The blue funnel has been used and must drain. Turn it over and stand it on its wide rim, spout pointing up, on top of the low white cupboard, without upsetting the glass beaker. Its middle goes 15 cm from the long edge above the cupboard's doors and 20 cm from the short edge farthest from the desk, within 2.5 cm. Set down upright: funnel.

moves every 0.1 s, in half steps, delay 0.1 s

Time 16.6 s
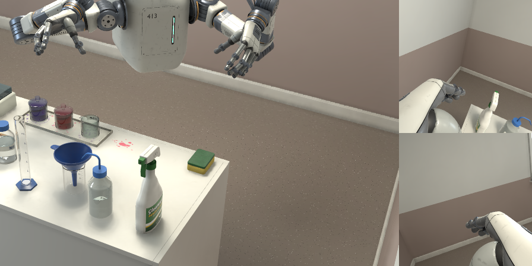C533 R420684631531554422418473449096t515488623i521606624m504606625r487607622l472604602e373704704 L532688640428567481474500597096t515512623i521394624m504394625r487393622l472396602e565710714

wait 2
Ri501500500r500489501l500498501
Ri502500500m501500500r500458494l502476507
Rm502500500r502437467l506446496
Rm502500500r503451448l507440468
Ri501500500l505464455
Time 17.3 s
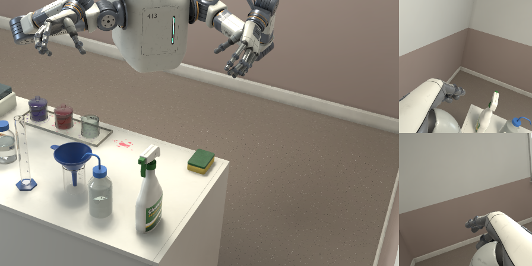C533 R420684631531554422418473449096t515488623i523605624m505606625r489548601l476560605e373704704 L532688640428567481474500597096t515512623i521394624m504394625r487393622l472396602e565710714

Rl501490466
Rl500501485
Rt500501500i500499500m500499500r500501495
R495514497502498506500t500512501i500485501m500488500l500501497
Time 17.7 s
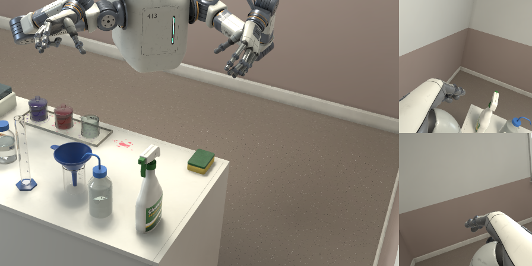C533 R420684631531554422418473449096t515488623i524605624m506606625r490539570l479538562e373704704 L532688640428567481474500597096t515512623i521394624m504394625r487393622l472396602e565710714

R489536490506494513500i500485501
R482556486509488518500t500514501i500488500m500488500
R480566487511484524500t500512500i500489500m500488500
R481568491509482527500t500512500i500495500m500488500
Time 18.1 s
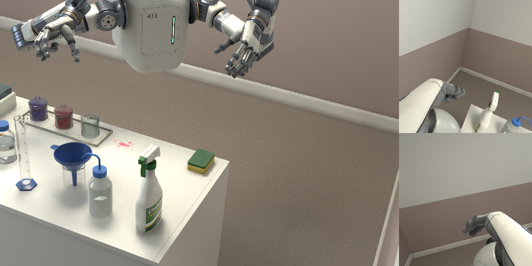C533 R417691629530560425424468444076t515501624i524590625m506594625r490540566l478539560e374713705 L532688640428567481474500597096t515512623i521394624m504394625r487393622l472396602e565710714

R482570494509478527500t500505500i500495500m500495500
R483570498509476527500t500499500i500499500e512564551
R486568504507474525500t500505500i500496500m500498500r500500499e511552557
R490564509504474524500t500499500i500499500m500499500r499500500
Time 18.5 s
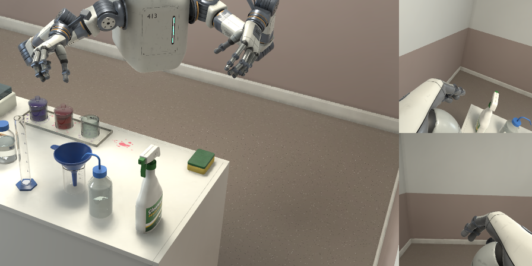C533 R413709628529571436444458429059t515509624i524583625m506584625r490540566l478539560e377731717 L532688640428567481474500597096t515512623i521394624m504394625r487393622l472396602e565710714

R493564512504472524500t500507500i500496500m500496500r500500499l501500499
R495564514504470524500t500501500i500499500m500499500r500500501l501500500
R496562518502470522500i500501500m500499500
R499558519502470522500t500498500
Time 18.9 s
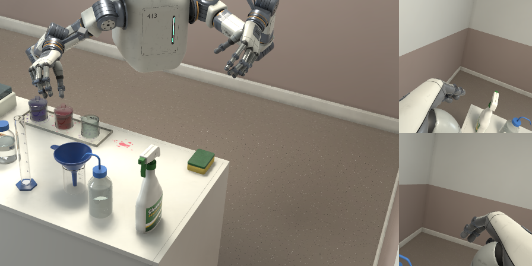C533 R412723631529578444468453418052t515514625i524580625m506581625r490540566l479539559e380738730 L532688640428567481474500597096t515512623i521394624m504394625r487393622l472396602e565710714

R502558522500470523500i500501500
R502556522499470521500
R502554524497470521500
R502554524496470522500
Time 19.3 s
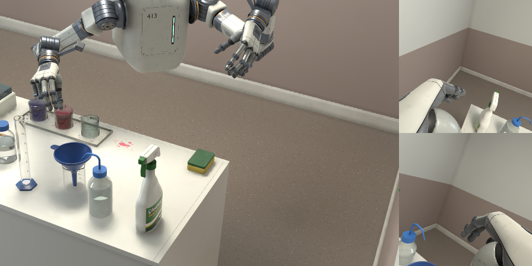C533 R412735636528582450495450414054t515513625i524581625m506582625r490540567l479539559e381737741 L532688640428567481474500597096t515512623i521394624m504394625r487393622l472396602e565710714

R504552524496470522500
R506548523496472524500
R506544521496474522500e501492520
R507540519494480518500e509506518
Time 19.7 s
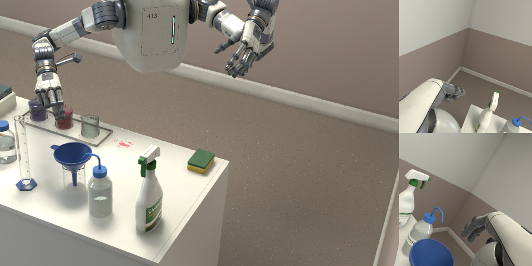C533 R413746642524585453521448417054t515512625i524581625m506582625r490540567l479539559e380734748 L532688640428567481474500597096t515512623i521394624m504394625r487393622l472396602e565710714

R510540514492486515500
R509528510492492510500
R503512505497496505500
hold
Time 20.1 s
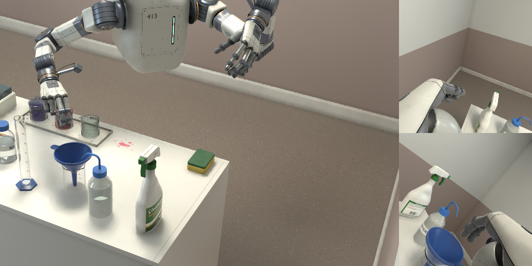C533 R414753644521584451533447422054t515512625i524581625m506582625r490540567l479539559e382735752 L532688640428567481474500597096t515512623i521394624m504394625r487393622l472396602e565710714

hold
R501504498t500501500i500499500m500499500
R508522490t500505500i500495500m500495500
R513540480
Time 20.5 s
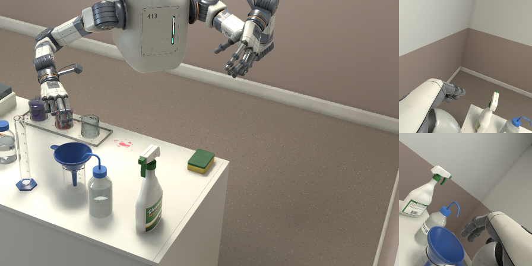C533 R414754644521585451534447422053t515513625i524581625m506581625r490540567l479539559e382736751 L532688640428567481474500597096t515512623i521394624m504394625r487393622l472396602e565710714

R516552475t500505500i500495500m500495500
R516552475t500504500i500495500m500495500
R515546477t500504500i500495500m500495500
R513538480t500504500i500495500m500495500
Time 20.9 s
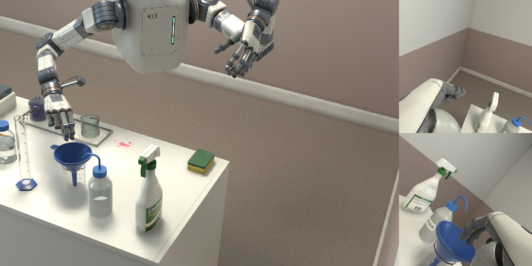C533 R418765639521585451534447422040t515519625i524574625m506574625r490540567l479539559e384740746 L532688640428567481474500597096t515512623i521394624m504394625r487393622l472396602e565710714

R510532483t500504500i500495500m500495500
R507524488t500505500i500495500m500495500
R502512493t500505500i500495500m500495500
Rt500505500i500495500m500495500
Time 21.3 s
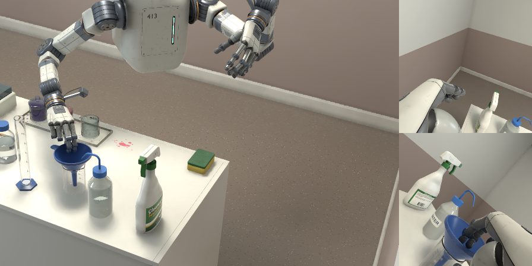C533 R420772636521585451534447422028t515524625i524567626m506567625r490540567l479539559e385742743 L532688640428567481474500597096t515512623i521394624m504394625r487393622l472396602e565710714

Rt500505500i500494500m500495500
Rt500505500i500494500m500495500
Rt500505500i500494500m500495500
Rt500505500i500494500m500495500
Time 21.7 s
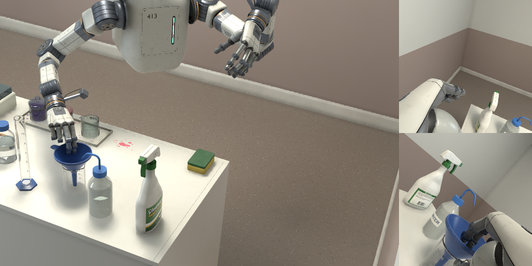C533 R419772636520585451534447422015t516530625i524560626m506561626r490540567l479539559e385742743 L532688640428567481474500597096t515512623i521394624m504394625r487393622l472396602e565710714

Rt499505500i500494500m500494500
Rt499506500i500494500m500494500
Rt500506500i500495500m500494500
Rt500506499i500498499
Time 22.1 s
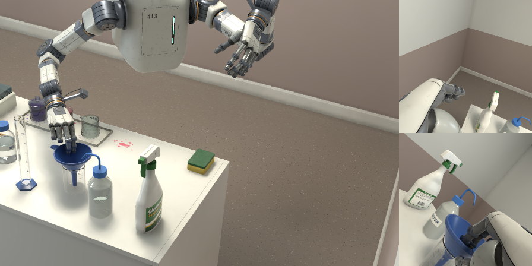C533 R419772636520585451534447422002t515537625i524554626m506554626r490540567l479539559e385742743 L532688640428567481474500597096t515512623i521394624m504394625r487393622l472396602e565710714

Rt500504499i499496499m500498499r500500499
Rt501509496i498494497m500496497r500500498l500500499
Rt502515494i498493497m500494496r500500497l500500497
Rt502516494i498492497r500500497
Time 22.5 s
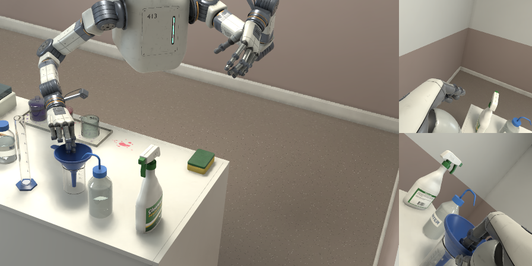C533 R419772636520585451534447422000t515538624i524552626m506552625r490540565l479539559e385742743 L532688640428567481474500597096t515512623i521394624m504394625r487393622l472396602e565710714

Rr500500497l501500497
Rr500500497
R500498500r500500497l501501498 Lt500495501i500505501m500506500r500506500l500504502
R501486498r500500497l500500498 Lt500489501i500512501m500512500r500512500l500509505
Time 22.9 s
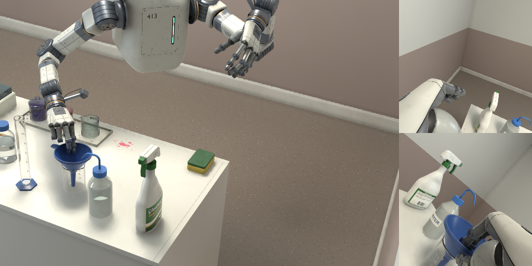C533 R419771636521585451534447422000t515538624i524552626m507552625r490540561l479539555e385742743 L532688640428567481474500597096t515512623i521395624m504394625r487393622l472396602e565710714

R502472493 Lt500488501i500514501m500512500r500512500l500507504
R504456491r500501497l500500498 Lt500488500i500511500m500512500r500512500l501506503
R504444491 Lt500488500i500511500m500512500r500512500l501510503
R502428491 Lt500488500i500510500m500512500r500512500l500511502
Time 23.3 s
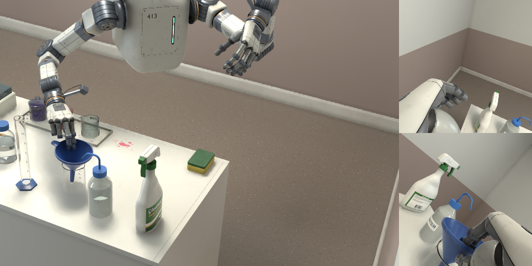C533 R420764634521585451534447422000t515539624i524551626m507552625r490540558l479540553e384742740 L532688640428567481474500597071t515496624i521411626m504410625r488410622l472406607e565710714

R501418496501500498500t502514495r500501499l500501499 Li500503500m500502500r500506500
R502416499503502495500 Lt500497500i500503500m500503500r500503500l500504500
R501422502508504492500 Lt500493499i500505499m500503499
R499444502514504484500r499501499l500501499 Lt501483498i500511499m500507499
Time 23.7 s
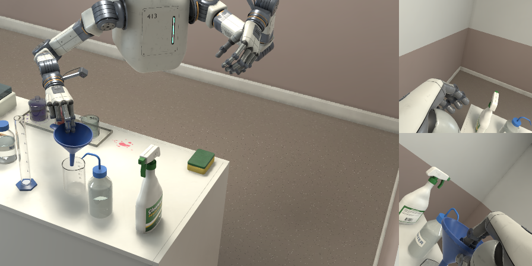C533 R421747633522585452532448421000t515539624i524551626m507552625r490541557l478541552e381739735 L532688640428567481474500597054t515487624i521419626m504418625r488418622l472416609e565710714

R499468504520506474500 Lt500497500i500502500m500501500
R500484508523508471500 Lt500507501i500496501
R501490510523508471500
R501494510521508471500 Li500497500
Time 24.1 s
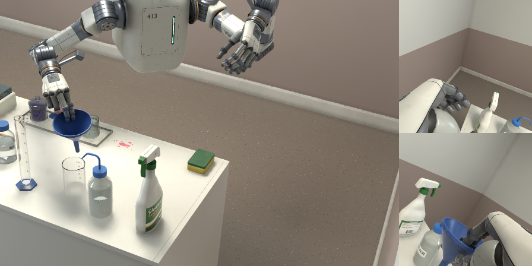C533 R421740635536586464519456412000t515539624i524551626m507552625r490542556l478542551e380738732 L532688640428567481474500597048t515484624i521421626m504420625r488419622l473417609e565710714

R501498510524508473500 L498502501
R501502512524508473500 L485510506496502499500
R500502515523508471500 L471520514492502500500
R500504516523508471500 L460528521488504501500
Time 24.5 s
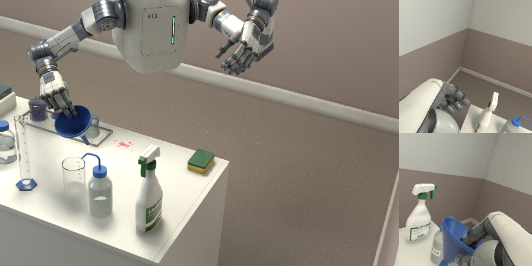C533 R422740638552582476505470405000t515539624i524551626m507552625r490542556l478542551e380738732 L530690641429567480475502597052t515487625i521420626m504420625r488419622l473417609e565714715

R502506514522508473500 L456532522485504500500
R502508514524508473500 L450536524484506500500
R502508516524508473500 L445540527484506500500
R503508518522508473500 L446540529482506501500
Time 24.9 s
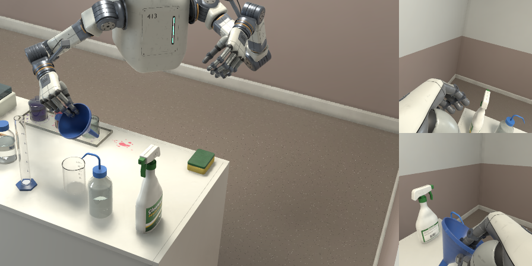C533 R423741642567573486494487401000t515539624i524551626m507552625r490542556l478542551e381739733 L520697646428564475478513597052t515487625i521420626m504420625r488419622l473417609e564726720

R503510518523508471500 L444542532479508499500
R503512518523508471500 L444540532477508500500
R503512518524508473500 L444540530477508500500
R503512520524506473500 L444542530477508500500
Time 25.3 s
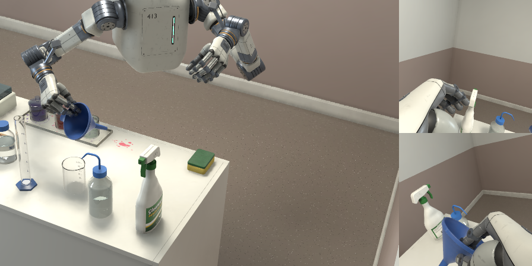C533 R424742646581558493487506401000t515539624i524551626m507552625r490542556l478542551e383741736 L507705652427560468483529594052t515487625i521420626m504420625r488419622l473417609e561739727

R503514520523506471500 L442542532477508500500
R503514520523508471500 L444540532477508500500
R503514520524508473500 L446540529475508500500
R504514522522508473500 L447540527475508500500
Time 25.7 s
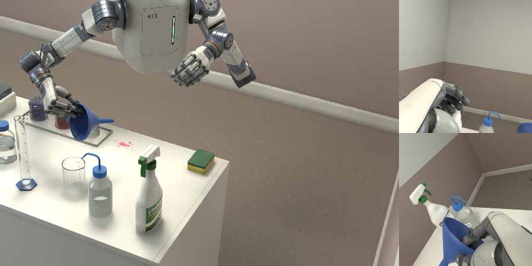C533 R425744650591540497485527405000t515539624i524551626m507552625r490542556l478542551e385743740 L495714658425554462488545588052t515487625i521420626m504420625r488419622l473417609e555751738

R506516521522508473500 L447538527477508500500
R506516523524508473500 L445538527475508500500
R506514523524508473500 L449538526475508500500
R506514523523508471500 L450540524475508500500
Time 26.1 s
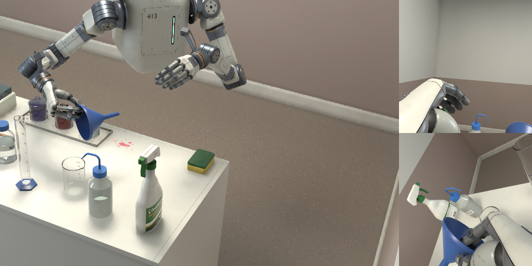C533 R426747655598522496486546412000t515539624i524551626m507552625r490542556l478542551e389746746 L483722664422547457493561579052t515487625i521420626m504420625r488419622l473417609e548758749

R506514523523506471500 L451538519477508500500
R505516526524506473500 L453536517477508500500
R505516526524508473500 L454534514477508500500
R507512525520508474500 L461530510480506501500
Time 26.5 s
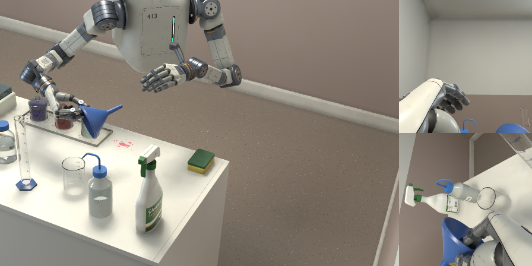C533 R427750661600501492493563423000t515539624i524551626m507552625r490542556l478542551e392747751 L472730668420539454498574567052t515487625i521420626m504420625r488419622l473417609e547760754

R508510523519506476500 L465528507480506501500
R508508521518504481500 L469524502483506498500
R505506517514504484500 L477518498487504499500
R503504510 L487510499492502500500
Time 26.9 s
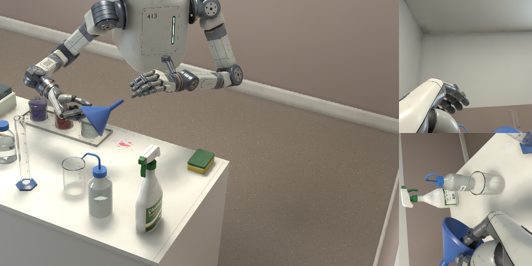C533 R429751665598486487501574432000t515539624i524551626m507552625r490542556l478542551e396747756 L465736669418533453501583556052t515487625i521420626m504420625r488419622l473417609e548759752

R501502504
R500500500500500500500
hold
L498502499t500494500i500505500m500505500r500505500l500505500
L487512497496496501500
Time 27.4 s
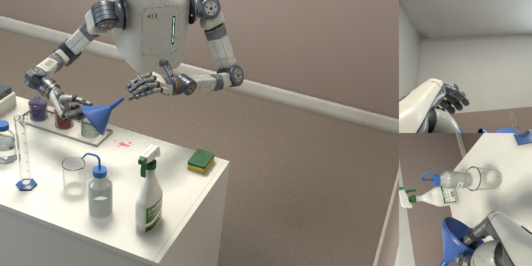C533 R429751666598484485502575434000t515539624i524551626m507552625r490542556l478542551e396747757 L464737669418531453501584554052t515487625i521420626m504420625r488419622l473417609e548759752

L472522497495492503500i500505500m500505500r500505500l500505500
L464528495495492503500t500496500i500505500m500505500r500505500l500505500
L465528493494494502500t500496500i500505500m500505500r500505500l500505500
L471524491t500496500i500506500m500505500r500505500l500505500
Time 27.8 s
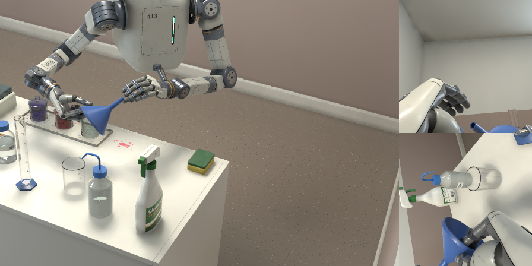C533 R429751666598484486502575434000t515539624i524551626m507552625r490542556l478542551e396747757 L458741668420528448497586551038t515480625i521427626m504427625r488426622l473425609e539763753

L475518492t500495500i500506500m500505500r500505500l500505500
L478514494t500495500i500506500m500505500r500505500l500505500
L484510494t499494500i500506500m500505500r500505500l500505500
L493506496t499494500i500506500m500505500r500505500l500505500
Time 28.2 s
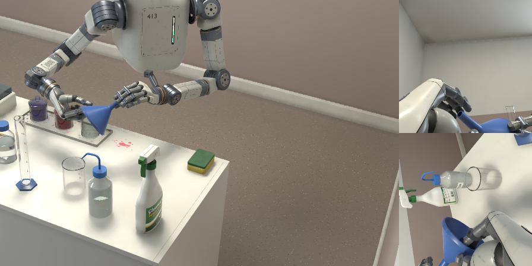C533 R429751666598484486502575434000t515539624i524551626m507552625r490542556l478542551e396747757 L453745666420528447496586550025t516474625i521434626m504434625r488433622l472431609e535764752

L498502499t500494500i500506500m500505500r500505500l500505500
Lt500494500i500506500m500505500r500505500l500505500
Lt500496499i500506499m500505500r500505500l500505500
Lt500499499i500501499m500505500r500505500l500505500
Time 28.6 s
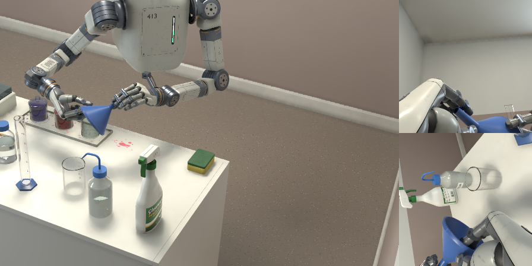C533 R429751666598484485502575434000t515539624i524551626m507552625r490542556l478542551e396747757 L452746666420528447496586550014t515469625i521440626m504440625r488439622l472437609e534764751

Lm500505500r500505500l500505500
Lt501494499i500503500m500500499r500506500l500506500
Lt501487497i500507499m500500499
Lt501484496i499509498m500501499
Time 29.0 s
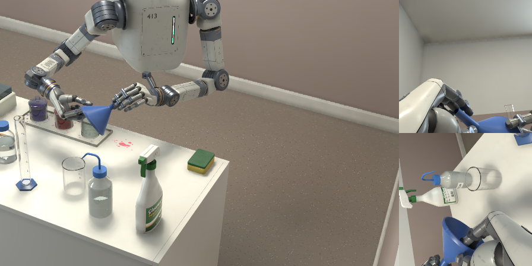C533 R429751666598484485502575434000t515539624i524551626m507552625r490542556l478542551e396747757 L452746666420528447497586550012t515469625i521441626m504442625r488446622l472444609e534764752

Lt501487496i499509497m500504499
Lt501487496i499510496m500505498r500501500
hold
Lt502486496
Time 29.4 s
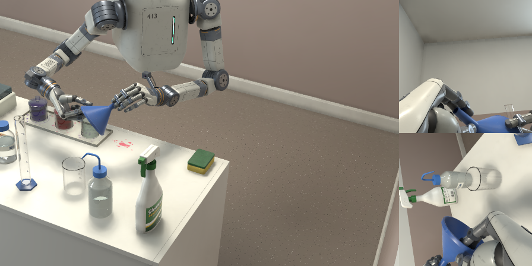C533 R429751666598484485502575434000t515539624i524551626m507552625r490542556l478542551e396748757 L452746666420528447497586550010t514467624i521442626m504442625r488448622l472446609e534764752

hold
Rt502510497i499495498m499495498r500501500
R498500501t501504499i500498499m500498499 Lt502485495i499510497m501505498
R496500501t500499500i500501500m500501500r500499500
R494502502t500497500i500503500m500503500r500499500 Lt502484495
R494502502t500495500i500505500m500505500 Li499511496
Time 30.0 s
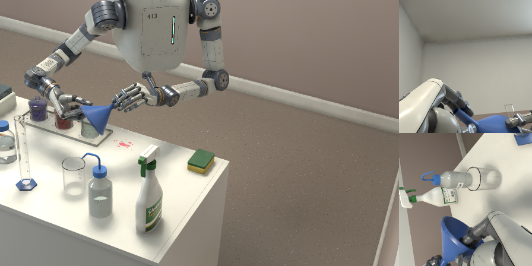C533 R429751666598484486502575434001t515537624i524552626m507554626r490542556l478542551e396747757 L452746666420528447497586550010t514467624i521442626m504442625r488448622l472446609e534764751

R488502503t500484499i499516500m500517499r500500503l500499504
R482502503t500474500i500529500m500522500r500499503l500499503 L502498501
R476504502t500471500i500531500m500524501r500499507l501498506 L513490503501500498500t502483495
R470506504t500481500i500522499m500521500l500499503 L524482506504500493500i500511496
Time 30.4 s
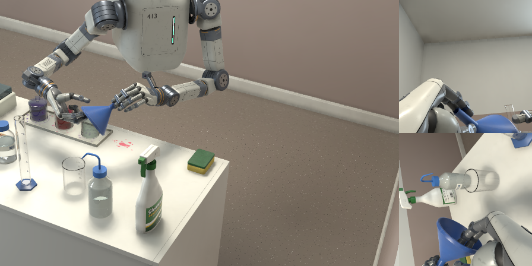C533 R426752666598484485502575434043t515516625i524576626m507574625r490541559l478541554e395747757 L453745666420528447497586550010t514467624i521442626m504442625r488448622l472446609e535763752

R460506507r500500504l500500503 L533476506507502486500m500506497
R455506508r500500502l500500502 L536476503509502479500t502483494
R453508509r500500502l501499502 L538478496511502472500
R458508507l501500501 L539484492514502469500
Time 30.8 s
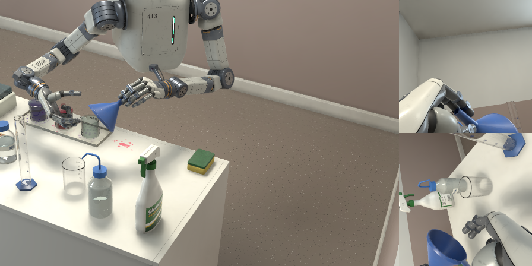C533 R417753668598484485502575434073t515503624i524591625m507590625r490540565l478540558e393746756 L460741667424541450508583555009t514466625i522442626m504442625r488448622l472446609e542761751

R474504503m499500500r500500501l501500501 L541490489516500467500
L538496486515500465500
R500500500 L535500482513502465500
L532504481515502465500
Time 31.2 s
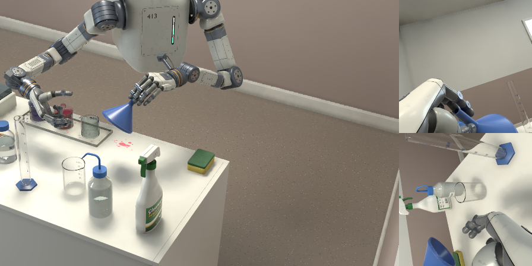C533 R412754668598484485502575434073t515503624i524591625m506591625r490540566l479539559e392745755 L469740664437564456528572564009t515466624i522442626m504442625r488448622l472446609e550755742

L532512481515502465500
L530518480515502465500
L529524478515502465500
L529530476515502465500
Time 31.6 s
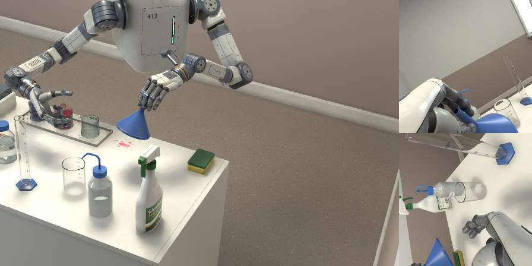C533 R412754668598484485502575434073t515503624i524591625m506591625r490540566l479539559e393745755 L477743660456583465546554571009t515466624i522442626m504442625r488448622l472446609e556746731

L527540476513502465500
L525552477514500467500t503483495i498512496
L520564480510500475500
L516570483505500486500
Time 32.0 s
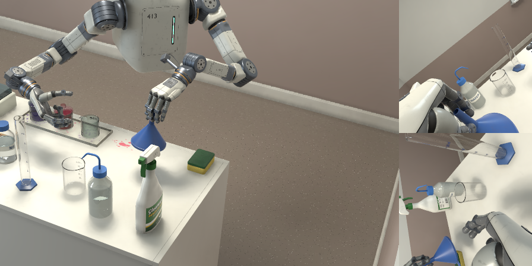C533 R412754668598484485502575434073t515503624i524591625m506591625r490540566l479539559e393745755 L483754656478594475557533575009t515467625i521442626m504442625r488448622l472446609e556742726

L510564491503500495500
L505552497501500498500
L502528499
L500508500
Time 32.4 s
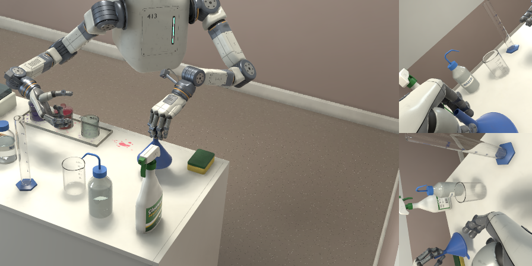C533 R412754668598484485502575434073t515503624i524591625m506591625r490540566l479539559e393745755 L485766654482596477559529575009t516467625i521442626m504443625r488448622l472446609e555744728

hold
hold
Lt501483494i499512495m501504499
hold
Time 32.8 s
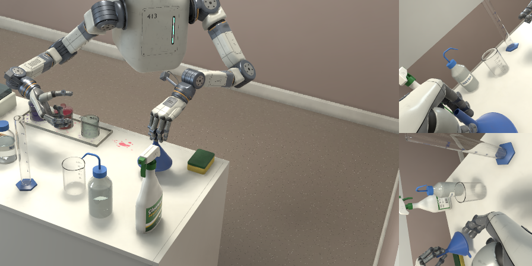C533 R412754668598484485502575434073t515503624i524591625m506591625r490540566l479539559e393745755 L485767654482596477559529575009t516467625i521442626m504443625r488448622l472446609e555744728

hold
hold
L499510498504500499500
L501522496506500498500
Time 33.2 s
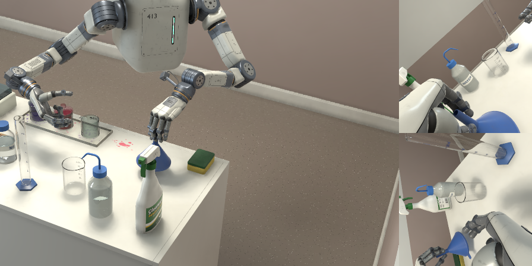C533 R412754668598484485502575434073t515503624i524591625m506591625r490540566l479539559e393745755 L485767654482596477559529575010t515467625i521443626m505442625r488448622l472446609e555744728

L503528495508500498500
L503526497508500500500
L501522498
L501520498502500499500
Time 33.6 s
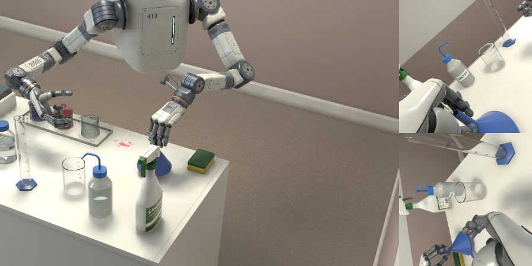C533 R412754668598484485502575434073t515503624i524591625m506591625r490540566l479539559e393745755 L486772653483597483559524577010t515467625i521443626m505442625r488448622l472446609e554745728

L499516498
L499514498
L500512500
L500508500
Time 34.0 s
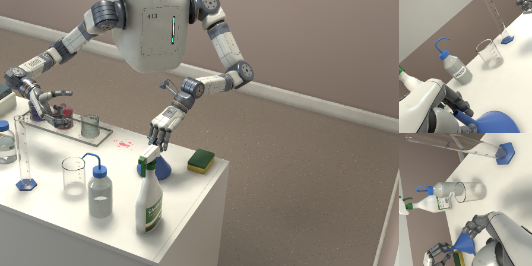C533 R412754668598484485502575434073t515503624i524591625m506591625r490540566l479539559e393745755 L486776653483597483559524577010t515467625i521442626m505442625r488448622l472446609e553746728

L500506500
hold
hold
L501500502t500491498i500506498m500503499
L501498502t500501500i500501500m500501500
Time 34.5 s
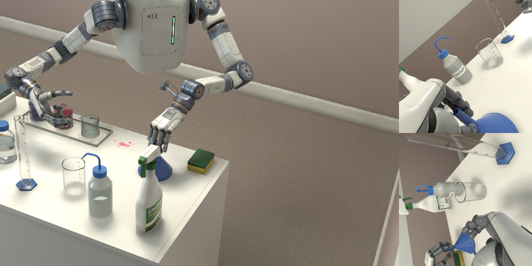C533 R412754668598484485502575434073t515503624i524591625m506591625r490540566l479539559e393745755 L486776653483597483559524577010t515467625i521442626m504442625r488448622l472446609e553746728

Lt500502500i500498500m500498500r500498500l500498500
Lt500503500i500496500m500495500r500495500l500495500
Lt500508499i500488500m500489500r500484500l500485500
L500498500t500520499i500479499m500484499r500478500l499480501
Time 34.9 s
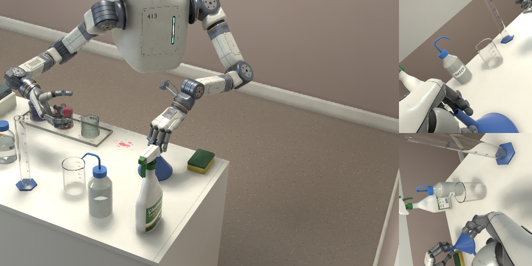C533 R412754668598484485502575434073t515503624i524591625m506591625r490540566l479539559e393745755 L486776653483597483559524577021t515472625i521436626m504436626r488441622l472439609e553746728

L500488500i500481500m500481500r500476500l500479501
L502474499i500488499m500486500l500487500
L502462501r500492500l501491499
L505454505i500499500l501495499
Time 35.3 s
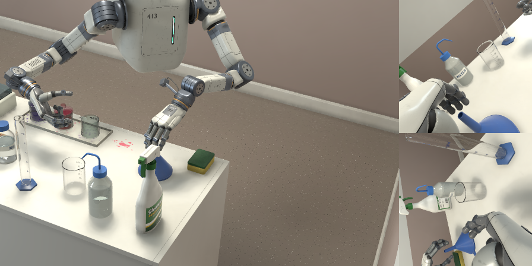C533 R412754668598484485502575434073t515503624i524591625m506591625r490540566l479539559e393745755 L486771653483597483559524577057t515489624i521417625m504417625r487418622l472418610e554744727

L509446510
L514440515
L522438519
L525438522
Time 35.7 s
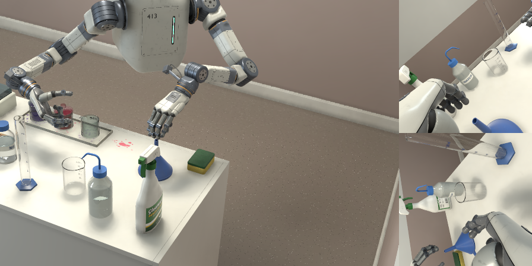C533 R412754668598484485502575434073t515503624i524591625m506591625r490540566l479539559e393745755 L489758656483597483559524577058t515490624i521417626m504417625r487417622l473415609e558740726

L523444523
L517452518
L509472510
hold
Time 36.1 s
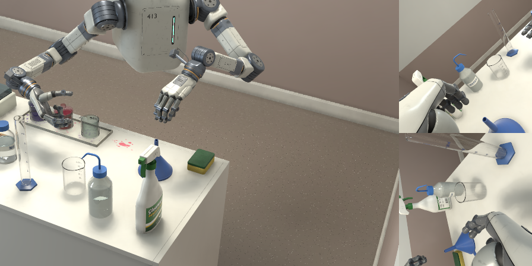C533 R412754668598484485502575434073t515503624i524591625m506591625r490540566l479539559e393745755 L493748660483597483559524577058t515490624i521417626m504417625r487417622l473415609e562736726

hold
hold
hold
hold
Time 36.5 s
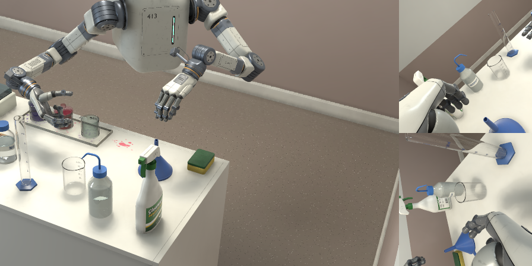C533 R412754668598484485502575434073t515503624i524591625m506591625r490540566l479539559e393745755 L493748660483597483559524577058t515490624i521417626m504417625r487417622l473415609e562736726

L500502500
hold
hold
hold
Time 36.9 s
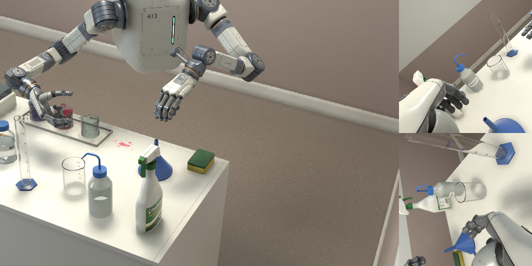C533 R412754668598484485502575434073t515503624i524591625m506591625r490540566l479539559e393745755 L493749660483597483559524577058t515490624i521417626m504417625r487417622l473415609e562736726

done
